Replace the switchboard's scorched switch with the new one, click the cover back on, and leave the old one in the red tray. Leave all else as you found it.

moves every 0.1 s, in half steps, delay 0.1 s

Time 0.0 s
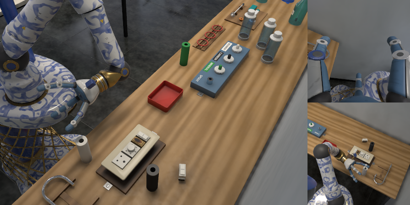C548 R429661389425506435434492575142t500418647i571541647m429541647e439588452

hold
B500502500
B500506500
B501513500
B501520500
B501526500
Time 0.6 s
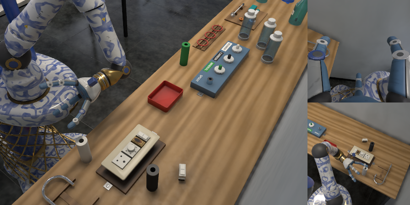C548 R430661391425506435434492575142t500418647i571541647m429541647e441588455

B502531500
B502536500
B502541499
B502545499
B503548500
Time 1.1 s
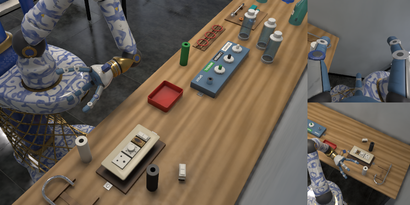C548 R438661407425506435434492575142t500418647i571541647m429541647e449588471

B503550500
B503552500
B503553500
B503553499
B503553499
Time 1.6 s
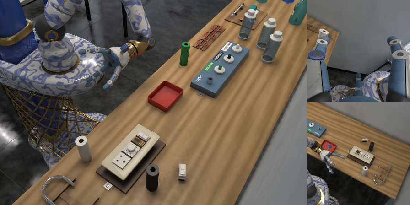C548 R453661435425506435434492575142t500418647i571541647m429541647e462588495

B503552500
B502549500
B502545500
B502542500
B502538500
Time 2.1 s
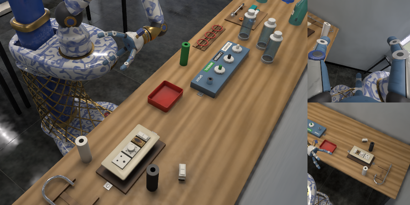C548 R465661458425506435434492575142t500418647i571541647m429541647e475588520

B502533499
B502528499
B501522500
B501515500
B501509500
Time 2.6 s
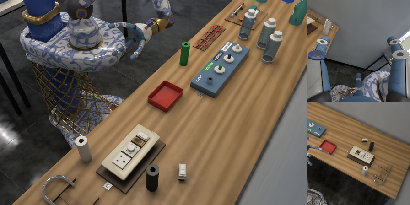C548 R473661473424506435435492575142t500418647i571541647m429541647e484588535

hold
hold
hold
hold
hold
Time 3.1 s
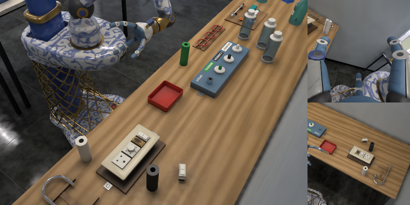C548 R474661473424506435435492575142t500418647i571541647m429541647e485588537

hold
R501494487497502493500t500504500i497498500m503498500
R502486471492504486500t500509500i492495500m508495500
R503486453488506479500t500510500i492495500m508495500
R505488443485506472500t500512503i483491504m517491504
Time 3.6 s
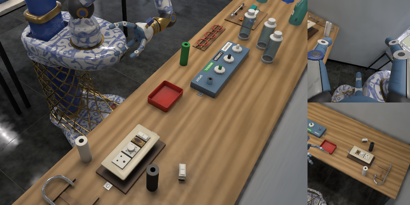C548 R474659469423509436436500577134t500425647i565537647m435537647e484587535

R506494434484506470500t500498500i500500499m500500499
R506502430484506470500t500499499i500500499m500500499
R507508427484508468500
R508510424484508468500t500504500i500500499m500500499
R510510423484506468500t500522501i472484500m528484500
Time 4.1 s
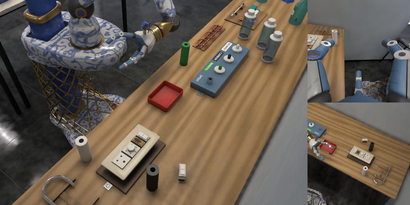C548 R475660450423522440447530579124t500429647i560535647m440535647e484586527

R510510423484506468500t500502500i499499500m501499500
R510510423484506468500t500495499i506503499m494503499
R512512423484506468500e514514472
R512512423484506468500t500496499
R514510422484506468500
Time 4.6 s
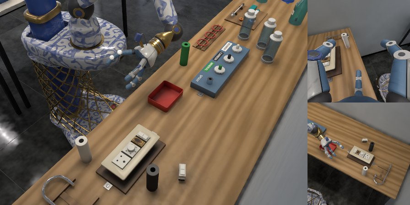C548 R477663429427534441466556576120t500431647i559534647m441534647e487589518

R514510422484506468500
R514512422482506469500
R516512421481506467500
R515512421483506466500
R516512421484506468500
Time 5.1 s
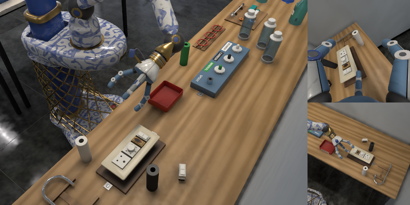C548 R480666407434545440491575566122t500431647i560534647m440534647e490594507

R516512421484506468500
R516514421484506468500
R516516423484506468500
R516524427484506468500
R516530436485504472500
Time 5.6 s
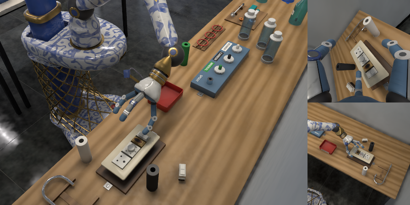C548 R484670385443553436519583552122t500431647i560534647m440534647e491601493

R513528450488502477500
R510522467492502482500
R506514484
hold
hold
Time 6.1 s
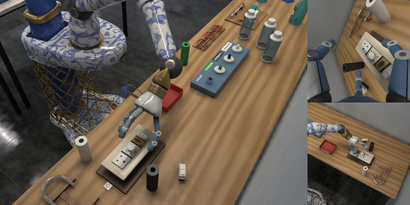C548 R486676375450555433533583545122t500431647i560534647m440534647e491607486

hold
R494520496
R490540491500502500500
R489546490
R490544491
R493536494497500499500
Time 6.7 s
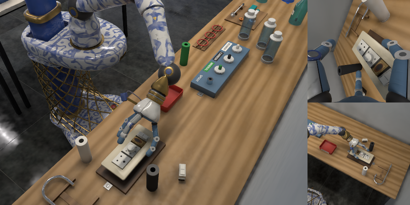C548 R485683373450555434533583544122t500431647i560534647m440534647e492611483

R497528499t500504500i498499500m502499500
R501516502500500500500t500506501i495497501m505497501
R501508502t500516501i481489502m519489502
Rt500503500i497499500m503499500
R501502502t500504499i503502499m497502499
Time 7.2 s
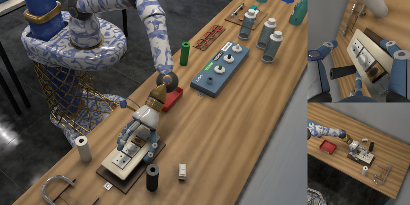C548 R484690373450555433533584543108t500438647i554531648m445531648e494615482

Rt500501500i491496500m510496500
Rt500519499i469482496m532482496
Rt500534494i451472485m550472486
Rt500534493i450472482m551471483
Rt500525492i450474475m551473475
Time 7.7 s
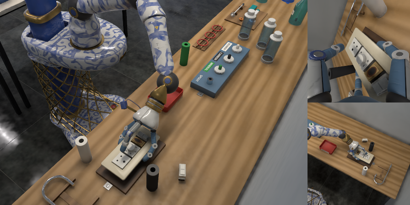C548 R484691373450555433533584544077t500459646i544523647m455523647e494616482

Rt500478504i505514504m495511503
Rt500465506i514524506m486521505
Ri516528505m484524505
R499498498i512517500m489516500
Ri503504499m498506499
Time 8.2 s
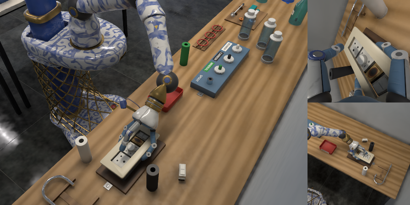C548 R484690373450555433534584543095t500448647i549529647m450527647e494616482

Ri497495499m504499499
R501494502i495493500m505495500
R501488502i496495500m505495500
R498486501i496496500m505495500
R498486501i496497500m505496500
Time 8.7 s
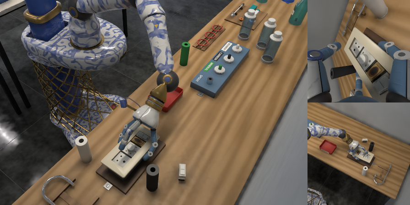C548 R484688373450555433534584544101t500444646i551530646m448530646e494615483

R500480500i496497500m505497500
R500474500i496498501m506498501
R500470500i495498501
R500466500m505499501
R500474500e497490508
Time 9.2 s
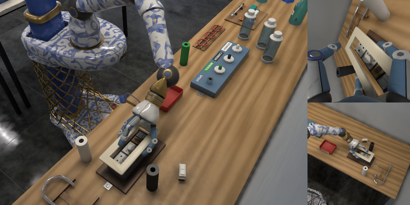C548 R484683373450555433534583544095t500444646i548527647m452527647e492611483

R500488500m502500500
hold
Ri499500500m501500500
hold
R510500509500498500500m500501500
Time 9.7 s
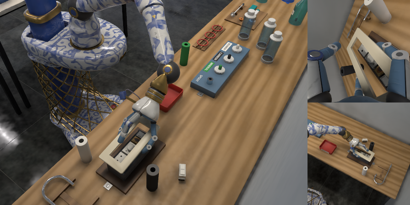C548 R484679373450555433534584544094t500444646i547527647m453527647e492610484

R529498520500494500500
R550496535498492501500i499501499
R566494545498490501500i500501499m500500499
R576494554498488501500
R580494557498486501500m499500500
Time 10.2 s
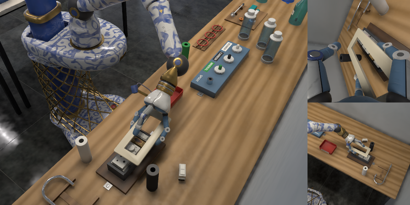C548 R497679381454554429530584545095t500444646i547528646m453528646e494609490

R582494558499486503500
R582494558499486503500
R579510555498486501500i501499500m499499500
R572532549496486502500i501499501
R557554536496486502500
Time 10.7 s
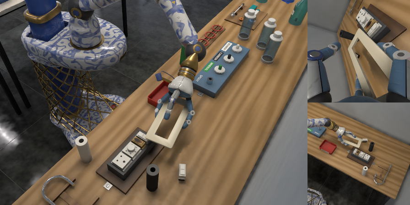C548 R520679396463552423522585547096t500444646i548528646m451528647e499609502

R536572521498490501500
R517574510500494500500
R508564503
R503546501
R500532500m501499500
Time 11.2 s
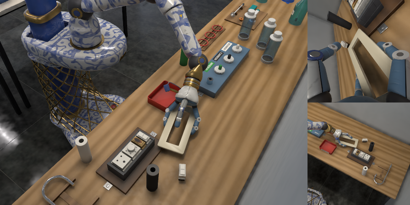C548 R527697400468550420518586547096t500444646i549528647m451528646e506621505

R498518501
hold
Rm501500500
hold
R500500500t500499500i500501499m500500501
R500498500t500494500i506504499m494503500
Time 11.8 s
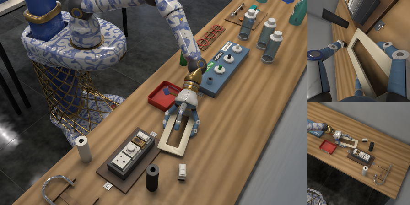C548 R527700400468551420518586547096t500444646i549528647m452528646e507624505

Rt500488500i512507499m488507500
R499496498t500488500i514508500m485509499
Ri513508499m486508498
R499498498i509507499m489508498
R499500498
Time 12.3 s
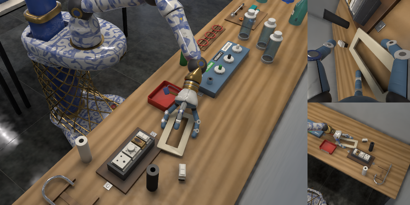C548 R527699400468551420519586547122t500431647i560533647m439533647e507623505

R499500498i504506499m496506499
R499500498m498505499
R499500498i502505499m500504499
Ri501504499m501503499
Ri500503499m502502499
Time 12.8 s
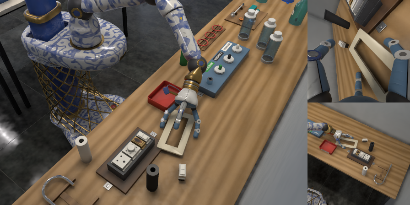C548 R527699399468551420519586547130t500430646i564537647m434537646e506623504

Ri499502499m502502500
Ri498502499m503501500
R500502500m504501500
R500496500i497501500m504500501
R497476499m504500501e497486508
R489454496500502500500t500501500i495497501m505497501
R462446484502508499500t500507500i491493501m508493500
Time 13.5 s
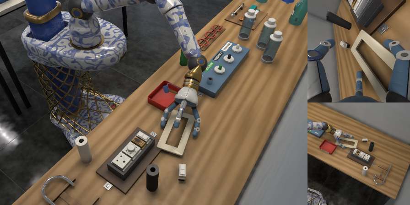C548 R527695399468551420519586547126t500430646i561538646m439537646e506621505

R434448470504516498500t500510500i489491501m510492500
R420450461504520498500t500509500i489492500m510493500
R415454461504520498500t500506500i490493500m511493500
R416460463504522498500t500505500i490494500m511493500
R422470467502520499500t500505500i489494500m511494500
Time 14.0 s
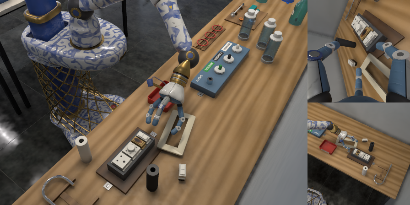C548 R507682391457554427528584546094t500441646i546527646m454527646e499610500

R442494473502516499500t500507500i490495500m505497500
R462512484502514499500t500509500i496498500m504497500
R482514493t500509500i497498500m504498500
Ri500499500m501500500
Rt500509499i485491497m514492497
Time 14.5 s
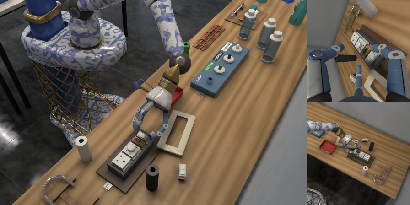C548 R495681386449555434534583544072t500453647i537521647m463521646e496608493

Rt500502500i499499500m501499500
R500500500t500504500i496498500m504497500
R493506490t500501500i506504501m495503501
R483516477
R479522472501500502500
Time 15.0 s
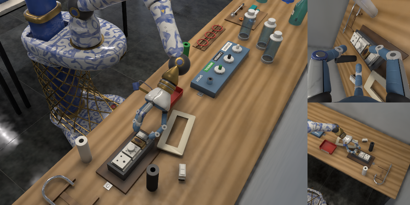C548 R494682385450555434534583544062t500459646i533519646m467519646e496609493

R483524477
R491524484
R495524493t500501500i498499500m501499500
R497516499t500504500i496498500m504498500
R501506502t500506500i495497500m505497500
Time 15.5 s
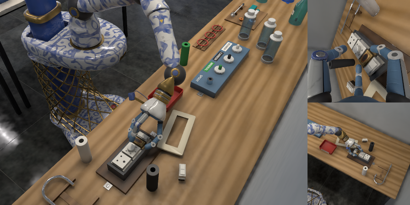C548 R490689381449555434533583544064t500460646i535520646m465520646e496614488

R502502504t500511500i491495500m509495500
R502504504t500511500i490494500m510494500
R501504502t500511500i490494500m510494500
R501504502t500500499i496498499m504499499
R501504502t500502498i489496496m510496496
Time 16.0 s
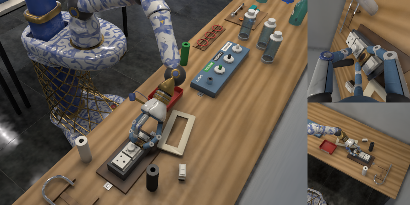C548 R491690381449555434533583544043t500474646i528514648m472514647e497614488

R501504502t500507496i482492492m518492492
R501504502t500511496i479491491m521491491
Rt500508497i480493491
R500496500t500503499
R500492500m520495492
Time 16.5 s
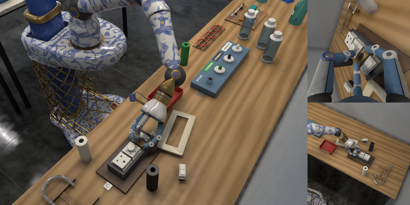C548 R491691382449555434533583544034t500483641i527510646m472510646e497615488

R500488500
R500486500
R501484502
R501484502i480492492
R501486502
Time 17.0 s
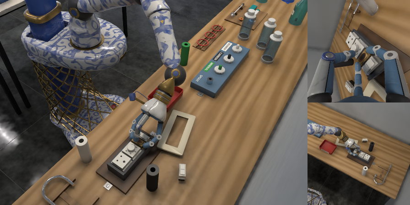C548 R491689381449555434533583544036t500483642i528513646m473512646e497614488

Rt500504499i478491491m521492491
Ri484494494m514495495
Rm504498499
R506498499t500501500m500500501
R510482507501500497500t500495502i493498497m494504504
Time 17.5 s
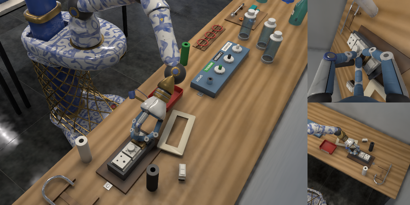C548 R490688382449555434533583544011t500486641i518508644m493504638e496613489

R516466517t500483505i506506501m482511507
R515462524503500497500t500475505i524514506m474515507
R513464520t500479503i523514505m477513505
R507478512t500488501
hold
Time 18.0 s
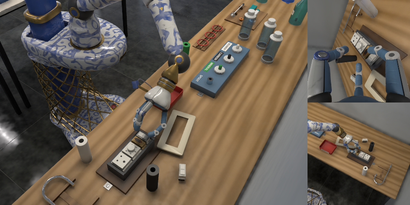C548 R494680386450557435535582545058t500462646i531518646m468518646e494607492

R500498500
hold
hold
hold
R496506495494498501500
R490510491486496504500
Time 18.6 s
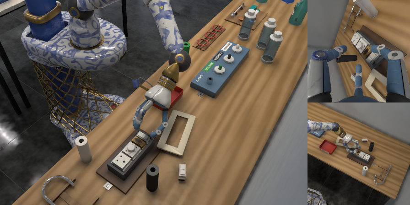C548 R495679386450557435535582545065t500459646i535521646m465520646e494606492

R488516488480496504500
R485518487476496506500e536546528
R486518489478496505500e536550528
R490518491483496505500
R493522494488498503500
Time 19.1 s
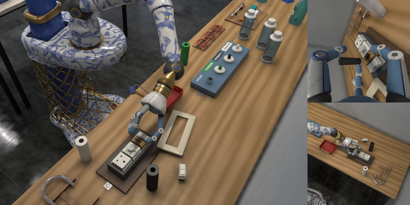C548 R491684383450541424529591530065t500459646i535521646m465520646e501615498

R497524497t500502500i498499500m502499500
R499514498i498498500m503499500
R500506500t500505500i493496499m508496499
R501502502i497498500m503498500
R501502502t500504500i496498500m504498500
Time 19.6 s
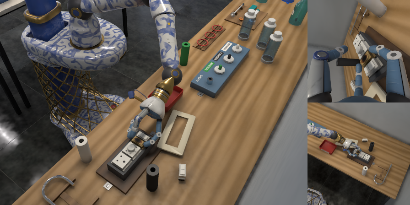C548 R490688382450538422528592527057t500463646i531518646m469518646e504622499

R501502502t500504501i497498501m503498501
R501504502t500504500m504498500
R500502500t500504500i497498500m504498500
Rt500505498i494496498m507497498
Rt500510497i488493495m513493495
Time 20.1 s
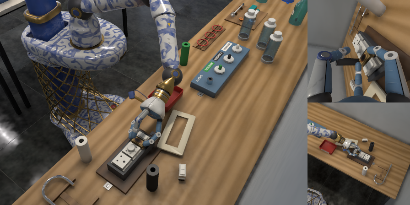C548 R491688382451538422528592527047t500469646i527516647m472515647e505622499

Rt500513496i483491494m518491493
R501498502i485493494
R502490504t500493503i503504502m498504502
R503478507i504506502m498506502
R502468505i507506503m493506503
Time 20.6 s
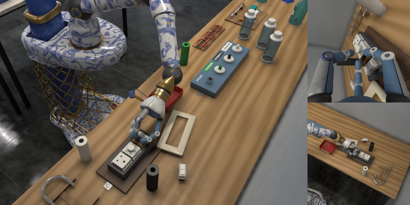C548 R491687383450538422528592527031t500476645i521512645m479511645e504621499

R501462502500498500500i503502501m497502501
R505460507503490501500
R512464517506482499500
R520478531508474499500
R527494541510468498500
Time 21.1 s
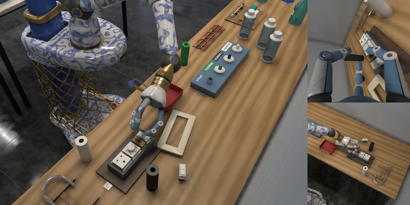C548 R493677386459541419525591533044t500470647i526515647m474515647e502612504

R531500545510466498500
R529500546513466499500
R528502549513466501500
R526502550511466500500
R527500551511466500500
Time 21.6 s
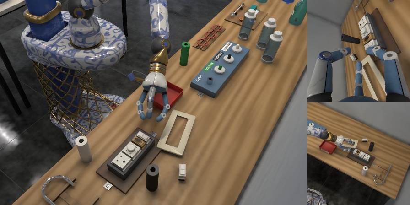C548 R502678398487550415513586549044t500470647i526515647m474515647e499604519

R528500553512466501500
R526502554512466503500
R526500554512466503500
R525500557512466503500
R523500558511466504500
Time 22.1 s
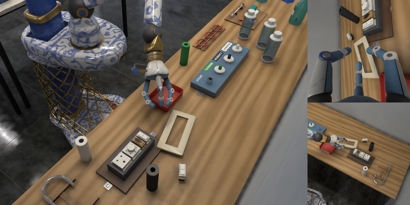C548 R510678412511559420495581559044t500470647i526515647m474515647e499604535

R523500558511466504500
R522500560511466504500
R520502561510466507500
R520504561510466507500
R516514556510466507500
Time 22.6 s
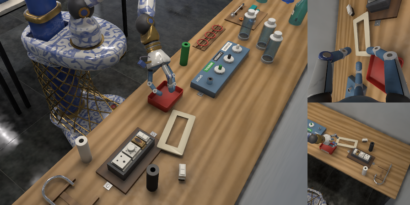C548 R518679431534568435469573561044t500470647i526515647m474515647e494600544

R514520551510468507500
R511522539507476506500
R508520527503484503500
R504512514503492501500
hold
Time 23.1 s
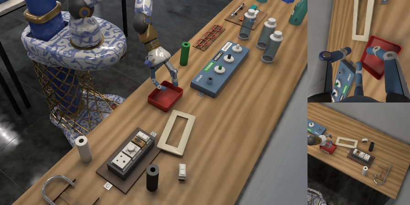C548 R522684442544573448453568556044t500470647i526515647m474515647e492599546

hold
R496498486500508500500t500497500i502501500m498501500
R492498471497516499500t500492500i507504500m493504500
R488498457497524497500t500489500i509505500m491505500
R486498447495532498500
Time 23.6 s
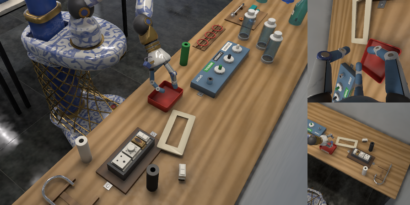C548 R521684439541573446456568558049t500467647i528516647m472516647e493599544

R483498442495536498500
R483498442495536498500e513510475
R481496441495536498500e510504469
R479498443493536499500e500488454
R478502444493536499500e477456427
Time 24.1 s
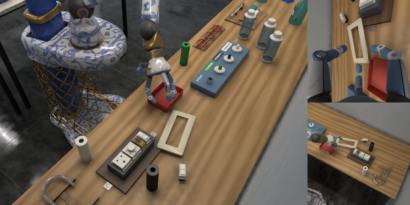C548 R516684423523569432478572566065t500459647i535520647m465520647e496601537

R478502446493536499500e442426383
R481494447493534499500e439436382
R481486447491534500500e467476416
R479494452494536501500e497506443
R477500453494536501500
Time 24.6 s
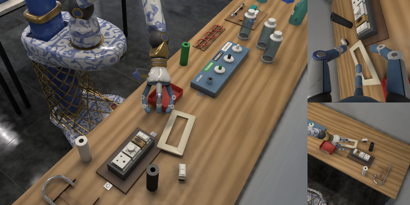C548 R508682406496563423503577563065t500459647i535520647m465520647e486589512

R475500452495536502500
R475498454495536502500
R477498458494536501500
R477498458495536502500
R478498460495534502500
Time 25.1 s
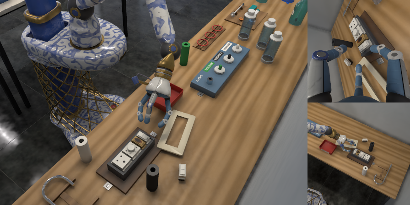C548 R500682394468559426523581555065t500459647i535520647m465520647e489595500

R478498464493532503500
R483498472495524502500
R488498479496518502500
R493498488498510501500
hold
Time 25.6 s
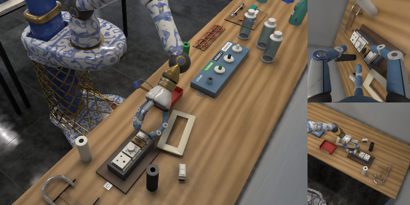C548 R495681387450556433533583545065t500459647i535520647m465520647e492605490

hold
R490508487
R482518475
R481524471
R483524477
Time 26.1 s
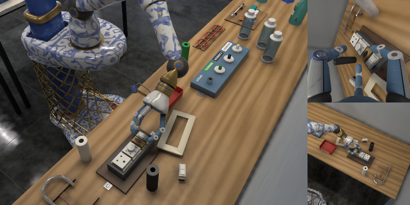C548 R492684383449555434534583544065t500459647i535520647m465520647e492607487

R490524487
R495520493t500503500i498498500m503498500
R499514498t500504499i496498499m505497499
Rt500511497i486492496m514492496
R502504504t500504500i497498500m503498500
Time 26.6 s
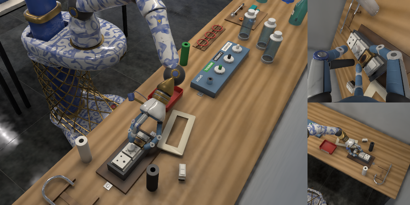C548 R490689380450555434533583544058t500462646i533519646m469518646e492611484

R502504504t500507501i495497501m499501501
R502504504t500509502i503502502m498502501
R502506504t500506500i499500500m503499499
R502508504t500506497i487495496m515492495
R502508504t500513492i475489489m527486488
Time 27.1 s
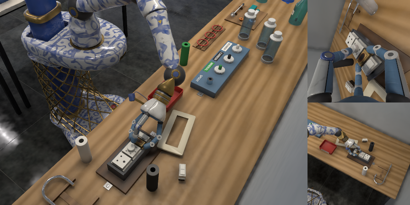C548 R491690381450555434534583544045t500474646i529513646m470516646e493612485

R502504504t500519490i468486483m534483482
Rt500514492
Rt500506497
Rt500499501
hold
Rt500499501
hold
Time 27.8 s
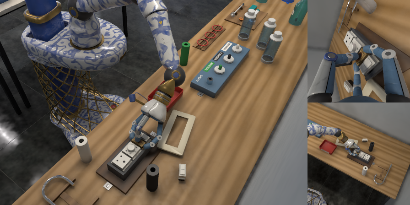C548 R491692382450556434534583544030t500490638i526506644m470510646e493612485

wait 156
R500496500t500498501i473494487m532489484
Rt500493503i480498492m525493490
Rt500490505i485501495m520495493
R500496500501500502500t500489505i488502497m516497495
Rt500491503i490503498m514498496
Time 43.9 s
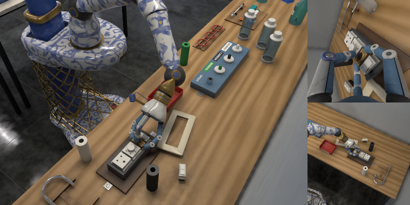C548 R491691382450556434534583544036t500482642i527507645m470512646e493612485

Rt500494502i492503499m511499497
Rt500495501i493503499m510499497
Rt500504498i485498495m518494493
Rt500514494i474492488m529488486
Rt500518492i469489484m534485482
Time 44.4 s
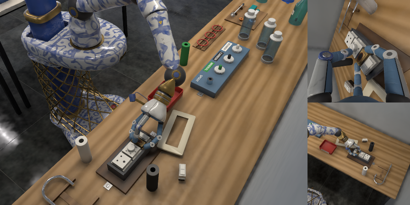C548 R491691381450555434533583544040t500477643i527509645m470512646e493612485

Rt500512495
Rt500504498m534487482
Rt500499501
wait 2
R500492500
R500490500
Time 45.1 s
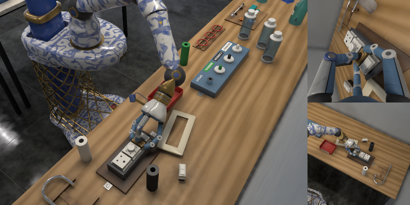C548 R491692382450556434533583545029t500490638i527505644m470510646e493612485

R500488500t500501500
R500486500
R500484500
hold
R501486502
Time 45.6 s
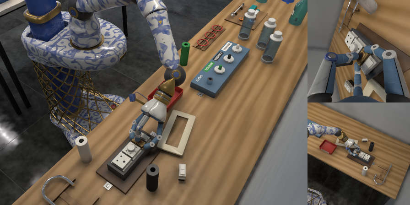C548 R491691381450556434533583545030t500491638i527508645m470513647e493612485

hold
hold
R501490502
hold
hold
R501488502
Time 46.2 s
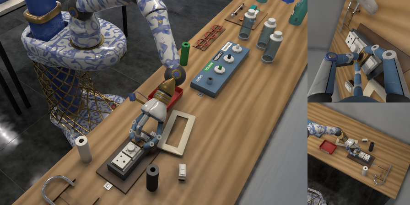C548 R491690381449556434533583545029t500491638i527509645m472512646e493611485

R501486502
hold
Rm531491484
hold
Rm531494486
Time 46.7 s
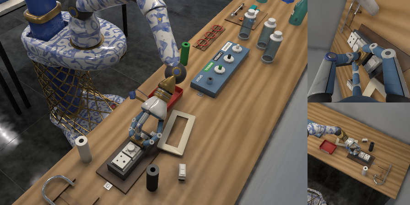C548 R491688381450555434533583544027t500491638i527503644m473504644e493610485

Rm531495486
hold
Rt500500499
R500502500
Rm531496486
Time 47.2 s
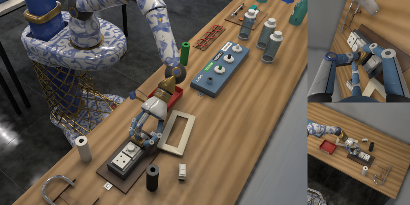C548 R491688382450555434533583544027t500490638i527503644m473503644e493610485

hold
hold
R500492500t500499501i472497488m528498488
R500482500t500495503i476500492m524501492
R497470499t500493504i479501494m521502494
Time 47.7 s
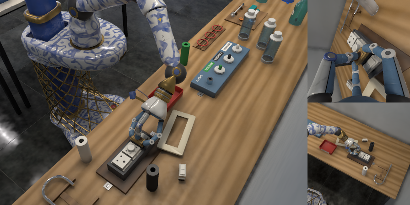C548 R491688382450555434533583545027t500490637i527502644m473503644e492610485

R498460501t500492504i481503495m518501495
R504456509498492501500t500494502i483503495m517500494
R512458521498484501500t500496501i484503495m516500495
R515474535500476500500t500497501i485502496m515501496
R519492542500468500500i486501496
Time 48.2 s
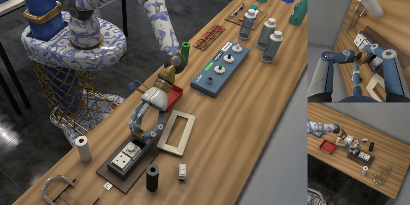C548 R493678384454555430530584546035t500480642i528507645m472507645e490602490

R523500547500464500500m514500496
R524502549500464500500t500499500i486500496
R522502549500464500500i486500496m513500496
R521504552500464500500
R522502554500466500500i487500496e515500579
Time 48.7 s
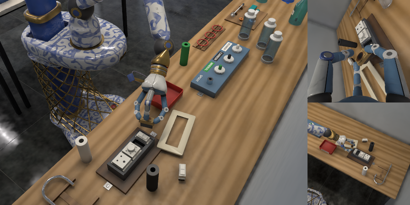C548 R500677396479555419513584553037t500478643i528508645m472509645e488593506

R522502554500466500500t500499501e517506578
R516504552501468502500e489484544
R513506549503472501500e455456498
R519504548502470499500i487500497e436444474
R523500553500464500500e435448472
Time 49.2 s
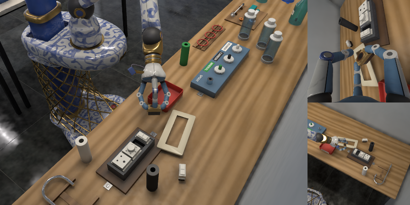C548 R506679410505555417496583555038t500477644i528509645m472510645e486588519

R524498559499462498500
R523500562499464498500
R523502562500464500500
R522504565500462500500
R520510561500464500500
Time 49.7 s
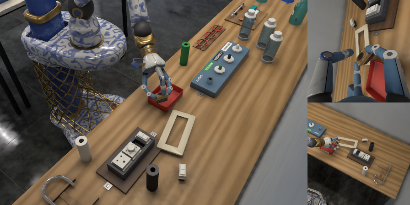C548 R514679427533555423478584550039t500477644i528510645m472510645e471577514

R518518556502468499500e480494478
R516524546502472499500i487499496e475496452
R511524535500478500500e468500431
R506514519500486500500e472502440
R503504507e484500470
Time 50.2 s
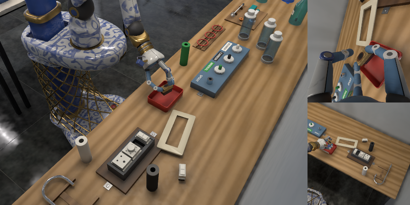C548 R519684441553555435465584543039t500477644i528510645m472510645e463575504

Re496500491
hold
hold
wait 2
R501498497
hold
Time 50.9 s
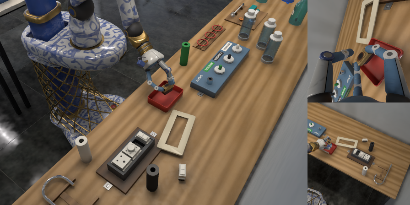C548 R520685442554555436464584542039t500477644i528510645m472510645e461575501

hold
hold
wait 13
R504518500503498501500e506510478
R508540499503496503500e513522455
R505548498e520530445
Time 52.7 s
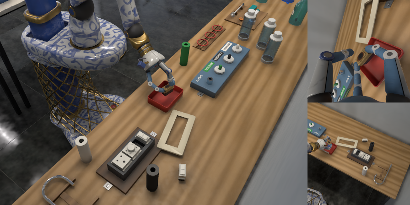C548 R521687442555556438463583542039t500477644i528510645m472510645e461576499

R503548501e520532447
R500538500e515528459
R500526500i488497496m512497496e509520472
R500510500t500496501i493500498m507500498
R502498499t500488502i502505500m498505500
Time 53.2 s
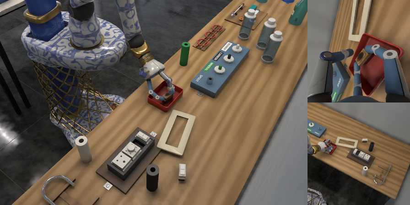C548 R521698442555556438463583542039t500477644i528509645m472510645e466584487

R501494497t500483503i508508501m492508501
R503494497i508509501m492509501
R503494497i506508501m494508501
Ri502504500m498504500
R500498500
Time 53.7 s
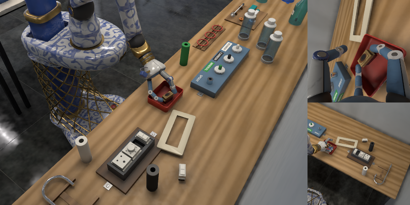C548 R522696441555556438463583542065t500460647i536520646m464520647e465583487

hold
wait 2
R500474500
R500454496501498502500
R502460479505490507500e433476486
R506476460508482509500e408494440
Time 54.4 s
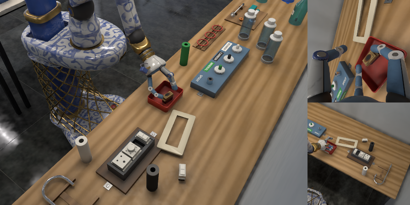C548 R522690441555558440461582542066t500459647i536520646m465521646e462579491

R507482447511478510500e403508429
R508486440513472514500e416518434
R509490431514468516500e439522446
R506492425512468517500e466524458
R505494426512468517500
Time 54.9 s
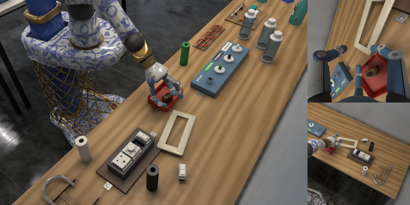C548 R524687425558571460440570539066t500459647i536520646m464521646e440581476

R505494426510468517500e517524475
R502496425509470520500e539524479
R501494428509470520500e549530476
R496494427506470519500e552540475
R497494429505472517500e553550472
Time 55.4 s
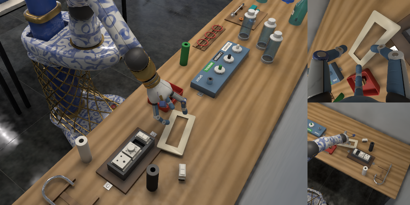C548 R523686404551584484419554524066t500459647i536520646m464521646e446589468

R499496437504476518500e551552473
R499498452502482514500e542546477
R499498472501488508500e527532486
R499496487e513514494
hold
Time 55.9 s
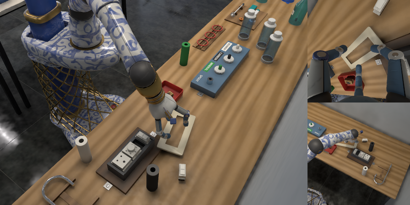C548 R522686392542591496410542510066t500459647i536520646m464521646e457601461

hold
hold
B502497500
B509489500
B518477500
B526466499
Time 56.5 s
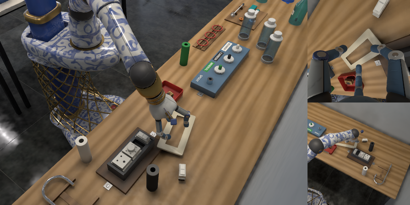C548 R522685391542590495410543510066t500459647i536520646m464521646e459601459

B531459499
B532458500
B529463500
B523471499
B514482499
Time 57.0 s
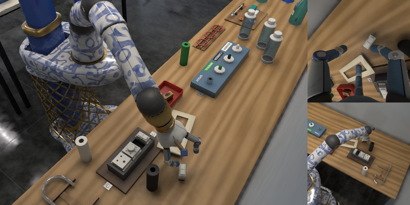C548 R528686364542591495410542510066t500459647i536520646m464521646e464601433

hold
hold
hold
hold
hold
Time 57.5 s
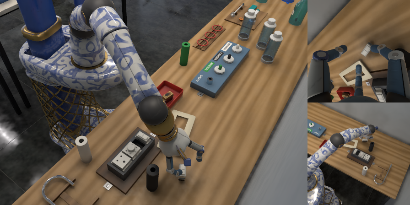C548 R529685358542590495410543510066t500459647i536520646m464521646e465601428

hold
R506518499
R512538497e522522495
R512544497500498500500e529526496
R510542498e527524497
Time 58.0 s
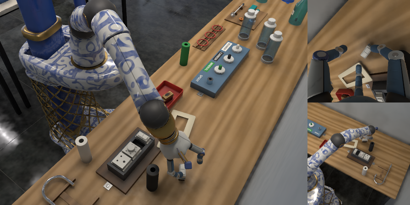C548 R530690358542591495410542510066t500459647i536520646m464521646e467604427

R505536498e521518497
R502528499t500503500i498499501m502499501e513512499
R501516502t500502499i498499500m502499500e507506501
R498504501t500506499i493496499m507496499e506502504
R496500500t500505500i496498500m503498500e506500504
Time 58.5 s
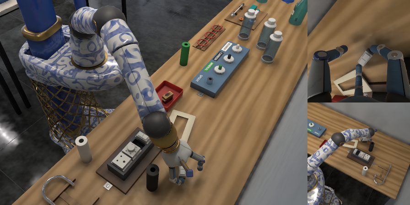C548 R532698357542591496410542510063t500461647i535520647m466520647e472608426

Ri496498500m504498500e506498504
R498500501t500504501i497498501m503498501
R498502501t500504500i496498500m504498500
R497500499t500501500i499500500m501499500
Rt500504498i494497498m506497498
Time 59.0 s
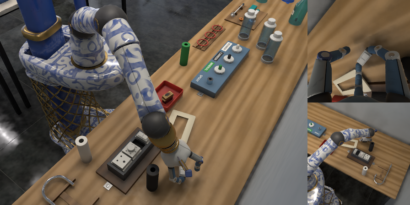C548 R531699357542591496410542510051t500467647i530517647m470517647e473608427

Rt500508497i487494496m513494496
Rt500512496i483491494m517491494
Ri483492494
hold
Rt500491504i496502501m500504502
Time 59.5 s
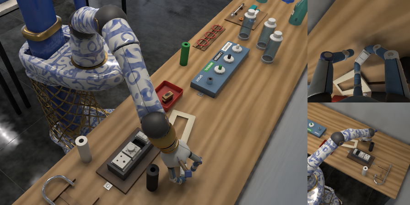C548 R531699357542591496410542510038t500479643i530512646m473509645e473608427

R500486500i496502500e506494508
R498464501t500491503i495503500m500506502e513486518
R498444501498508501500i494502499m503505500e510472528
R496434502497522499500i493502499m505505500
R494436501498532496500m506504499
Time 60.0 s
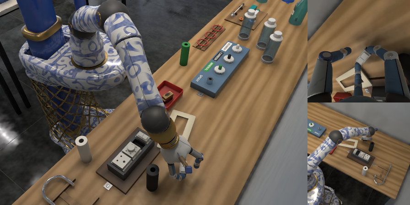C548 R530692357542591494410542512048t500470647i529516647m470515648e475604431

R489450500498536496500i493499498
R490470502497536497500i492498498m507500498
R489486505497536499500m508499498
R485496505497538499500i491497497m509498498
R483500505496538500500m509498498
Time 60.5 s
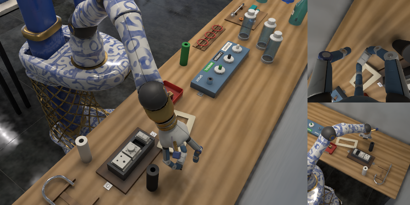C548 R528680358541589478420546539049t500470647i529517648m470518648e475593441

R481498506496536500500i490497497m510497498
R481496506496536500500m510497497
R479496507496536500500i489497496m511496497
R480498509496536500500i488497496
R480498509494538501500m512497497
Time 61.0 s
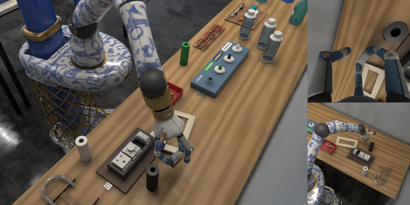C548 R523680359533587463437549560048t500470647i529516648m471517647e478588451

R477498508495538502500i487497496
R476498511496538502500m513498497
R474498511496538502500i486496495
R473498514495536502500m514498496e550520552
R473498514495536502500i485496495
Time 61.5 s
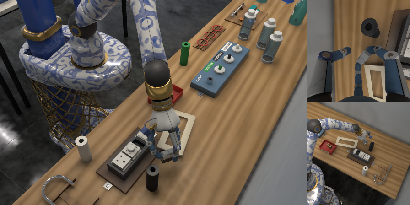C548 R515679361516585450465552578047t500470647i529516647m471515647e487588463

R473496514495538504500i484496495m515498496
R472498515497538503500
R473498518495538504500i483496494
R471496519495538504500i482496494m516499496
R472496521495536504500
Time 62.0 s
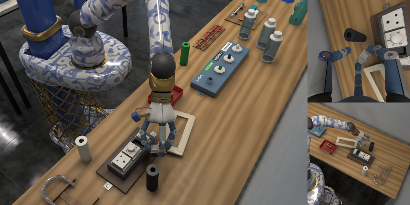C548 R507678366495583444493556583047t500470647i529515647m472515647e500596476

R472498521497536503500i481496494
R471498524498538505500m517499495
R471498524496538506500i480496493
R472498526496538506500i479496493m518499495
R471498528498538505500
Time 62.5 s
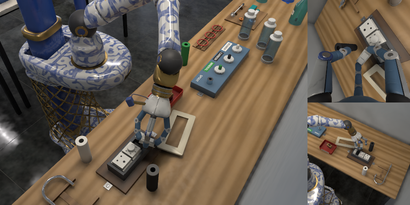C548 R499677372473580447520559579047t500470647i529515647m472515647e509608485

R473500527500534504500i478496492
R476502524500530504500m519499495
R481512517499524503500i477496492
R491530509499512503500m520499495
R496530502501504502500i476496491
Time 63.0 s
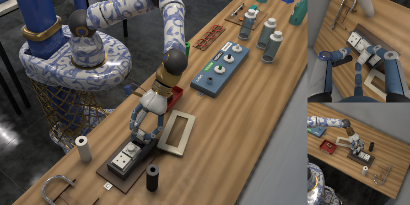C548 R492678380456578456540561568047t500470647i529515647m472515647e514618488

Ri476495491m521499494
R500502500i475495491
R500500500m522499494
Ri474495490
Ri474494490
R500502500499498498500i473494490m523499493
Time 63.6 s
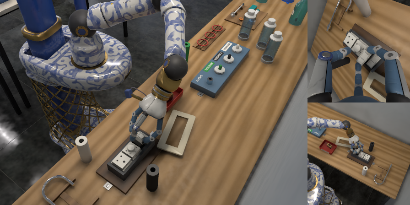C548 R491682380454578457541561568047t500470647i529516647m472515647e515620487

R503508501499496498500i473494489
R503514503499494498500m524499493
R503516501i472494489m524499492
R501512502i472493488
R500506500i471493488m525499492
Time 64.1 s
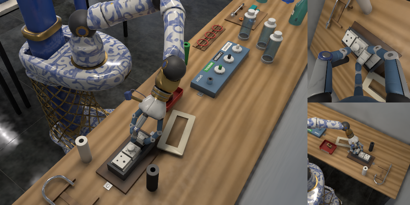C548 R492685380457578455540561569047t500470647i529516647m472515647e515620488

hold
R504500500m526499492
R507500501i470493487m526499491
R507500501
R503502501502500495500i469493486m527499491
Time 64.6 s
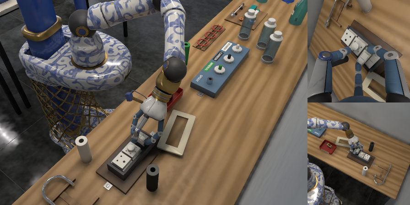C548 R493685380457578455540561569047t500470647i529516647m472515647e516621488

R497508497506500484500i468493486
R492512497503500483500e485464485
R493514499489500496500i466494485e499498512
R496510502476500506500i465495485m526500491
R496512502472500510500
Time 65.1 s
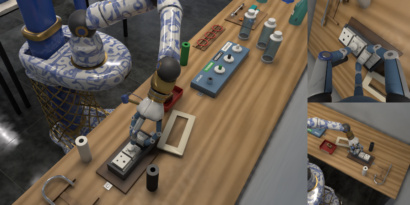C548 R492687380463581454544559568046t500470647i531514647m474514646e514617488

R495514498473500512500i464495484
R492516497471500513500i464496484
R491522495474500511500i463496484m527501492
R490530493485500506500
R490538491i462497484
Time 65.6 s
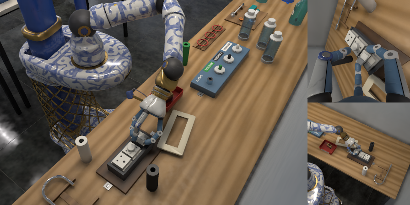C548 R493688382456565438537576553046t500470647i530513647m472514645e518632501

R491544489i463498485
R490546487i462503486m529508495
Ri461508487m529513497
R486534482i461512488m529517498
Ri460515489m529521499
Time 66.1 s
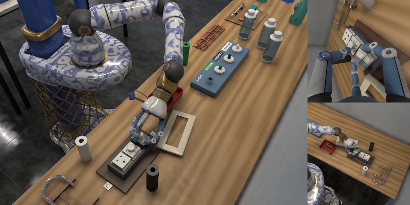C548 R494691383456561435536579550042t500470647i530500643m472501641e519636504

Ri460517489m529523499
R484528479t500495500i464522491m524529501
R483524477t500490500i469528493m518535502
R483518477t500485500i475534495m511541502
R484516479t500485500i482539496m503547502
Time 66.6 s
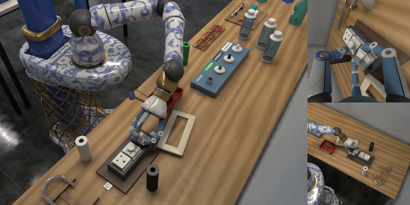C548 R494690383456561434536579550047t500463647i530503644m472503643e519636504

R485516481t500489500i486538496m499546501
R486516484i489536497m495545501
R490518487t500498500i493534497m491544500
R492518488i496531498m488542500
R493516490i499526498m486540499
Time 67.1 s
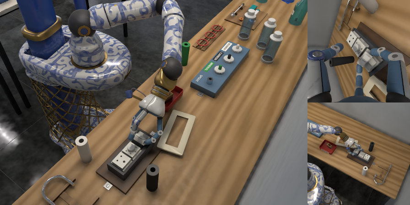C548 R492687382456562434536579550069t500450647i529528644m470522644e518633503

R493514490i501519499m485539497
R493508490i505513500m486518498
R497506493i509509501m485510499
R499506494i511506502m485506499
R498502495i514504502m486504499
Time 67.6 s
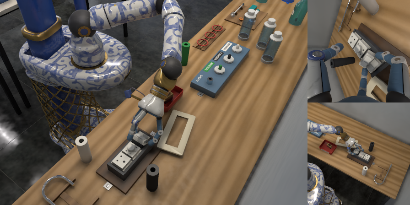C548 R491686381456563436537578551091t500450647i527542643m460546646e518632501

R496498495i515503502m498485501
R497492497i512495502m503479502
R501482502t500505500i504483502m495487501
R507470510496500502500i499482501m499493500
R515466519495502504500i496486500m504495500
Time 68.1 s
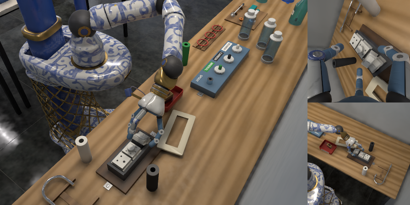C548 R491683381455562435536579550091t500452647i543533647m451530647e518632501

R522478530494504505500t500504500i493491500m509493500
R522490530494504505500t500504500i497496500m510494500
R510496517t500504500i496497500m510494500
Rt500504499i495497499m503498499
Rt500501500i499499500m501499500
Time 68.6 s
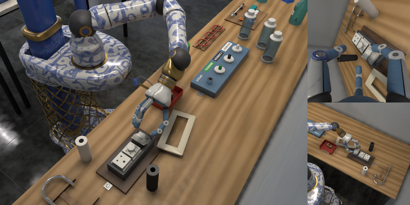C548 R495678386451557434534582546070t500458647i537522647m462522647e518636509

R500502500t500501500i499499500m501499500
Rt500499500m503498500
hold
R500502500
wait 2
R500502500495500504500
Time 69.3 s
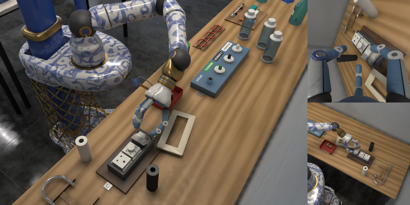C548 R495679386451557434534582546066t500459646i535520647m465520646e518637509

R499506498489500509500
R498508496482500513500e502556514
R498510496479500516500e501572517
R498512496475500518500e495602513
R498512495473500518500
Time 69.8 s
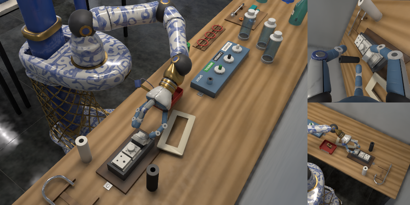C548 R495680386446544428526590536066t500459646i535520647m465520646e518649512

R498510495476500519500
R496510495478500519500
R497512497481500515500
R498512496485500511500
R499518498490500507500
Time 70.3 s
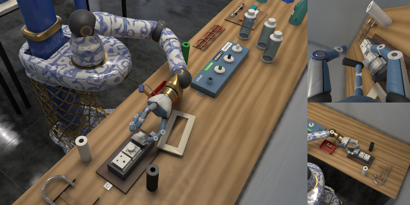C548 R494682384441517421509598515066t500459646i535520647m465520646e514675514

R497522499t500502500i498499500m502499500
R500516500t500501500
R500508500500500500500t500505500i493496499m507496499
Ri496498500m504498500
R500502500t500509500i496498500m504498500
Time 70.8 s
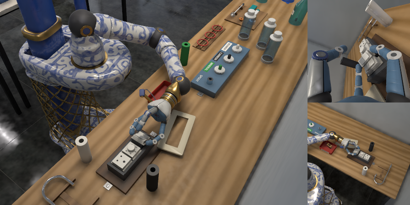C548 R494686384440512421506599510061t500460646i533519646m467519646e511681513

Rt500504500i496498500m503498500
R500504500t500504500i496498500m504498500
Rt500501500i498499500m502499500
Rt500506499i492496498m508496498
R500500500t500510497i486493495m514493495
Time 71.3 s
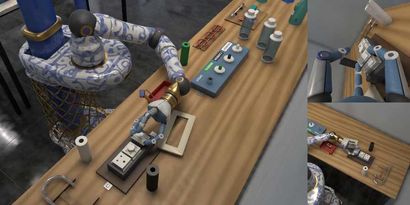C548 R494687384440512421506599510050t500468646i529516647m471516646e511682513

Rt500511496i483492494m517492494
Ri484493494
Rt500493503i498503501m502503501
R500498500i499504501
Ri498505501m503504501
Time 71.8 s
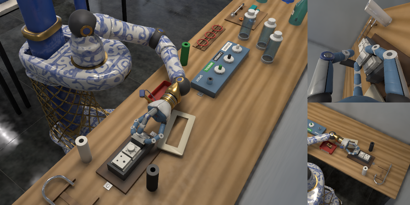C548 R494687384440512421506599510039t500478643i528511646m472511646e511682513

R500498500i496504500m504503500
Rm505502500
Ri495501499m506501499
hold
R501494502i494500499m507500499
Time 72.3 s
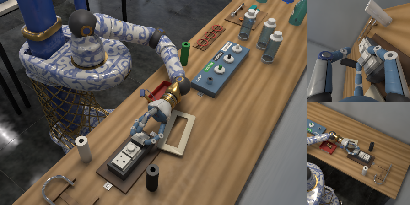C548 R494687384441512421506599510048t500470647i529517647m471517648e511682513

R502482505m507499499
R504476505504500498500i493499498m507499498
R503482501509500496500m508498498
R498488496516502493500i492498498
R495492494523502488500i492497498m508497498
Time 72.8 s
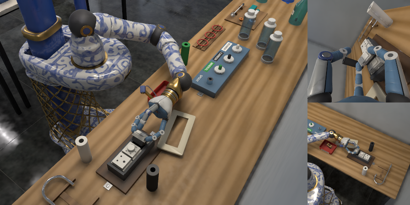C548 R495683385441514421507599513048t500470647i529517647m472517648e513677514

R493496490528502485500i491497498m509497497
R494496487530502484500
R494494487532502484500i490497497m510497497
R494494487534504483500m510498497
R494494485534504483500i489497497
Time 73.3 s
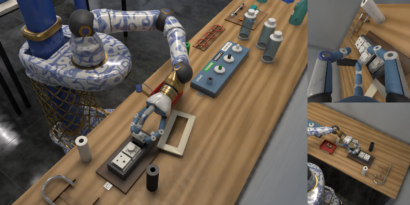C548 R494682383443540429520591535047t500470647i529516647m472515647e519652508

R494494485532502484500m511498497e497400444
R492496488531502482500i488497497
R492496488532502484500
R494496487527502486500i487498497m512498497
R496498491519502489500
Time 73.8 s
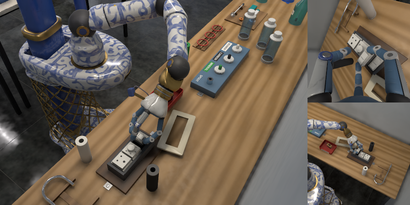C548 R492682379451571449536569562046t500470647i528515647m472515647e518627492

R498498495512502492500
R499498498i486498496m513498496
hold
hold
Ri485498496m514498496
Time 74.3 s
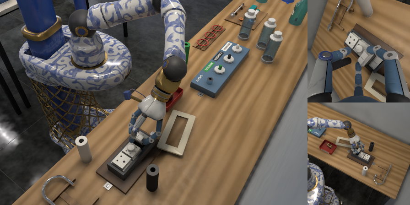C548 R491682378455578457541561568046t500470647i528515647m472515647e516621486

hold
R497506499499500503500
R497514497498500505500i484498495m515498496
R499516498
R500514500
R498510501i483499495
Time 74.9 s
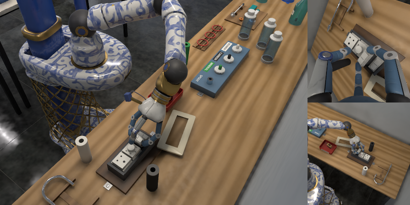C548 R491684378453577457540562567046t500470647i528515647m472515647e516624486

Rm516498495
R501500497
R500500496i483498495m517498495
R499500494
R501500493i482498495m518498495
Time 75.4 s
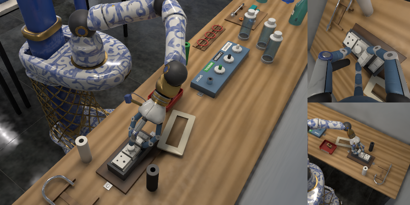C548 R491685377453577457540562567046t500470647i528515647m472515647e517625485

R502504499492498501500
R501510508481498502500i482498494
R501512513475498502500i481499494m518498494
R500512511477498502500i480499494m518497494
R499512512478500501500
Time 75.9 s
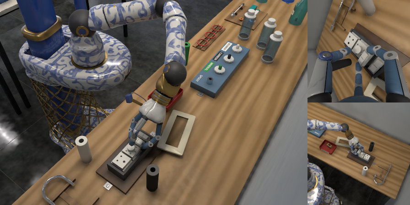C548 R491687378453572450538568562046t500470647i528515647m473516647e518630492

R499516512479500503500m518498494
R500522509486500502500i480501494m519499494
R501530506
R502536504i482504495m520502495
R501540502i481510496m521507496
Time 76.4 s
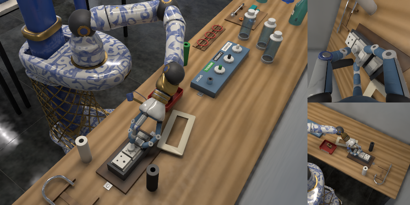C548 R491690380452561437537579549042t500470647i527506644m471507645e519639500

R500536500i481514498m521512497
R497524497i480516499m521513498
Ri480517499m521515498
Ri480517498m520515498
Rt500499500i481518498m520517498
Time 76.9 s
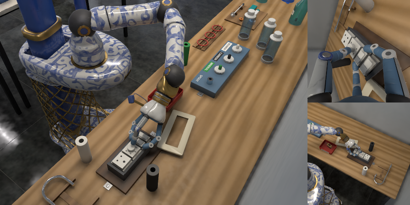C548 R492693381452561437536579549041t500470647i527506645m472505645e520641501

R496514495t500494500i486523499m515521499
R495506493t500488500i493528499m508526499
R496502495t500484500i500532499m501531499
R498500496t500483500i509534499m492532499
R499500498t500483500i517536498m484535498
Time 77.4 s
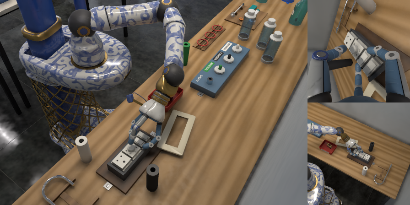C548 R491690380452561437537579549057t500456647i528518645m471517645e520640500

R501500502t500482500i527537497m475536497
R503502503t500483500i536540493m466538494
R503502501i537529493m467533493
R501502497i522505497m467531491
R500492496i503482504m484505497
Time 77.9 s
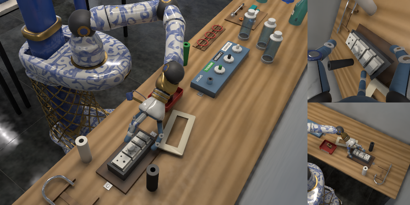C548 R491689380452562438537579550140t500432647i564558641m443555643e519638500

R500472500i495479506m502484505
R504458505i493486504m508480507
R525460517499494503500i496492502m508486505
R550468533497488503500m502489502e490490546
R568490544495484502500
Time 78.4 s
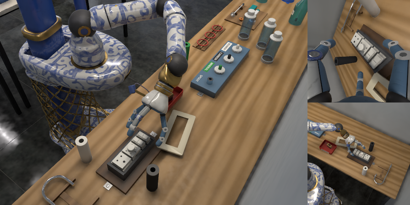C548 R493681381453561437535579550126t500431647i561537646m440541646e519635502

R576514552495484502500
R579526555495484502500
R579528555495484504500
R578528553497486503500
R574528548496486502500
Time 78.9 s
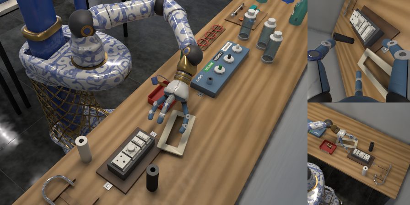C548 R517684396462556426524583551123t500431647i560535647m439535647e516642518

R559522539496488502500
R542516530498490501500
R525510517
hold
hold
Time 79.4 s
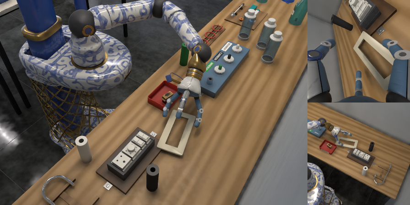C548 R530689404468554422519584551123t500431647i560535647m439535647e513649526

R494514487
R490528478
R489532476
R491532480
R495530489500498500500
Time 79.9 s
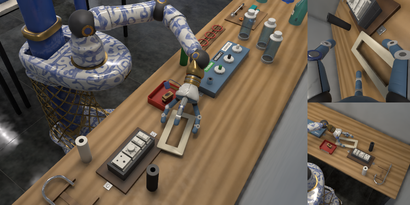C548 R528695400468554422519584551123t500431647i560535647m439535647e514651523

R498524496i498499500m502499500e501504497
R498514501t500502500i496498500m504498500
R500508500t500505500m506497500
R501504502t500509500i496498500m504498500
Rt500503500i496498500m504498500
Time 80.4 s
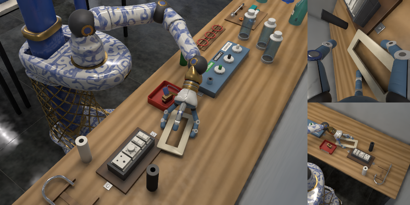C548 R527699399468554422518584551115t500434647i557533647m444533647e515653522

Rt500501500i496498500m504498500
Rt500500499i496498500m500500499
Rt500502500i501500500m499500500
Rt500499500i499499500m502499500
Rt500502501i494496501m508496501
Rt500507501i488493501m513492501
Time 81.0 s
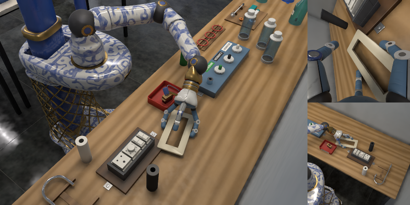C548 R527699399468554422518584551110t500438647i555532647m444532646e515653522

Rt500511500i483491500m517490500
hold
R500498500
R500480500t500492500i499503500m501504500
R497458499t500492500i499504500
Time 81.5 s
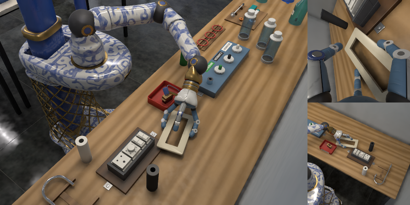C548 R527699399468554422518584551097t500448647i553526647m447525647e515653522

R492436497500502500500i498504500m501505500
R486422493502506499500i496503500m503504500
R470422481502510499500i496502500m504502500
R450430465501512497500i496501500
R432456449503514497500i495500500m505499501
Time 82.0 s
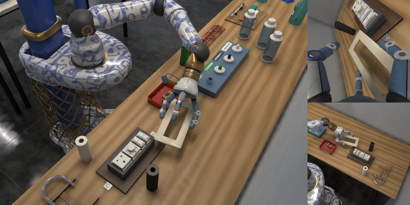C548 R523682397466555424521583551108t500440647i554532646m445532646e515643521

R417484441504514498500i495499500m506499501
R413500438502514499500m506498500
R413504438501514497500i494498500m507498500e512478438
R416504439501514497500m507497500e509476432
R420504444502514499500i493497501
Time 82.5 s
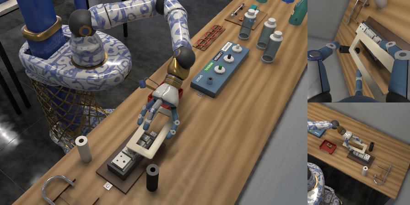C548 R501677382458558431530581550107t500440647i554532646m446532646e518634507

R434502455502510499500i493497501m507497501
R452502466502508499500i492497501m508497501
R474502481i492497501
hold
R498498501i491497501m509498501
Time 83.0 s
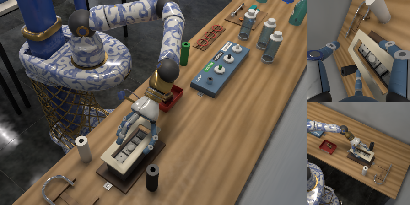C548 R485678371452560436535580548106t500440647i554531646m446530646e519631493

hold
R500500500
Ri490498500m510498500
hold
hold
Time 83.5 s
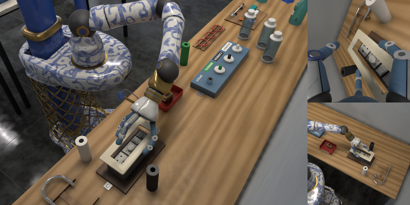C548 R485678371452560436535580548106t500440647i554530647m446530647e519631493

R500500500i489498500m511498500
R501510497501500502500
R505520496501502506500
R505524496503502507500i488498501m512497501
R501524497505500506500
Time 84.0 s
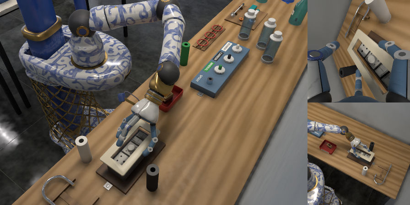C548 R485681371450559436534581548105t500440647i554530646m446530646e519634492

R499518498
R500514500i487498500
R500508504m513497500
R499504507
R499502507499500498500i486498500
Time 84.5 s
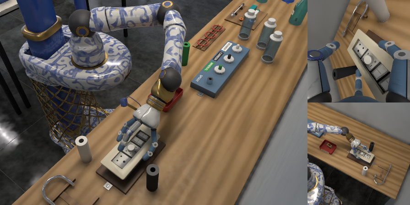C548 R485685371448559438531581550105t500440647i553530646m446530647e520638491

R499502507498500496500m514498500
R498504505497500497500
R499508503494500496500
R500510500494500496500i486499500m515498500
R499510498495500498500t500496500i489501501m512500501
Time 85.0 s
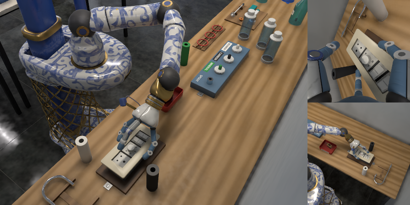C548 R485687372450558436533581547105t500440647i553530646m446530646e520638493

R498506496497500499500t500490500i495504502m507504502
R499500498t500488499i499506502m503506502
R497496499i500506502m501506502
R497496497i501505501m500505501
Rt500499500i502504500m499504500
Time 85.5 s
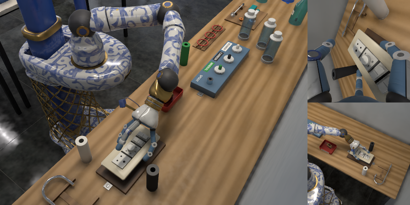C548 R485687371451557434535582546118t500429646i555535648m445535648e520639494

Ri502503500m498503500
Ri505499499m497502499
Ri505498498m494499498
R500496500i505498498m495497498
R500484500i503499499m496498499
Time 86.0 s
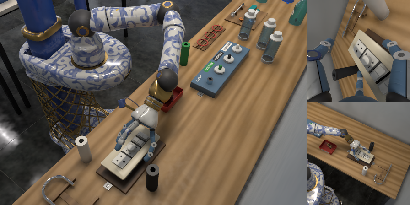C548 R484687371451557434534582546125t500428646i560537648m442539648e520639493

R500474500m498499500
R500472500
R500480500t500504500i498498500m502498500
R500492500502500499500t500510500i493496500m508495500
R501502502503500497500t500512500i490494500m510494500
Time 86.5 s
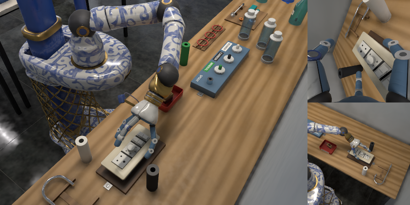C548 R484682371451557434534582546124t500430646i561535647m439535647e520636494

R501506502505500496500t500509500i490494500m510494500
R501506502505500496500t500505500i489494500m510494500
R501506502505500496500t500504500i489494500m510494500
R502506504505500496500t500505500i496498500m504498500
R502506504505500496500t500507500i496498500m504498500e496480495
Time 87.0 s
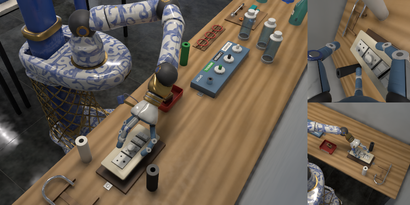C548 R485683372453562437538579549092t500442646i545526647m455526647e519633492

R501506502505500496500t500504500i499500500m501500500
R500510500t500509500i482490497m517490497
R500512500t500499500i498499500m502499500
R501514502t500502500
R501514502
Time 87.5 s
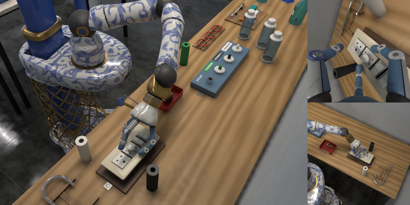C548 R485686372455564438539577551075t500449646i537522646m463522646e518630491

R503514501
R503518501i504503500m497502500
R503522501i504506501m496505500
R500524500i505508501
Ri506509502m494509502
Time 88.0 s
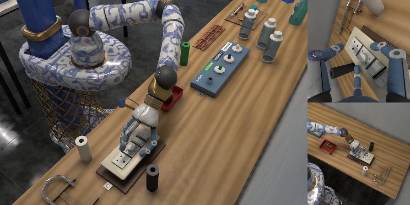C548 R486689373455564438539577551074t500451646i540516645m460517645e519632492

Ri507512502m494513502
R498516496i508514503m494515502
Ri508516503m493517502
R498512496i509518503m492518502
R498492496i510520503m491520502
R499470498i511520502m489518502
R502444505t500495500i515523499m485520499
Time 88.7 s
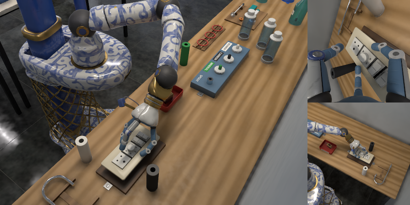C548 R486687373455564438540577551081t500451646i542523648m458524647e519632492

R508422512t500489500i516517496m486512497
R513416520501500502500t500484500i510503498m491502499
R521420528t500483500i508497500m491498500e489472529
R518436527t500483500i509498501m490500501e490476526
R513456518t500487501i511502501m488504501e493484518
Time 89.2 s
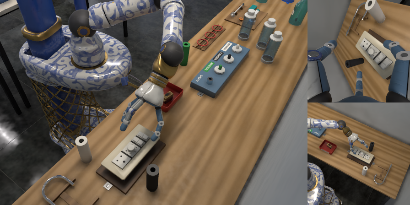C548 R489667378455564438539576551125t500432647i561538646m439537646e516624498

R509478509t500489500
Rm496502500
hold
hold
hold
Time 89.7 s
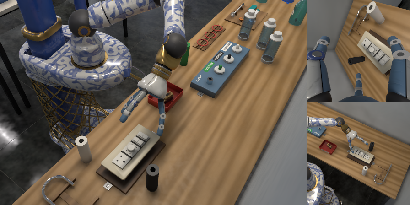C548 R491662380454564439539577551142t500418647i571541647m429541647e515622500

hold
hold
hold
hold
hold
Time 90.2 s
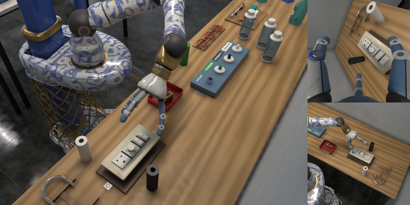C548 R491662380454564439539577551142t500418647i571541647m429541647e515622500

hold
hold
hold
hold
hold
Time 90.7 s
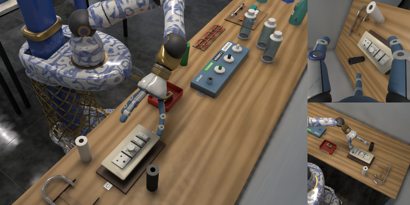C548 R491662380454564439539577551142t500418647i571541647m429541647e515622500

done
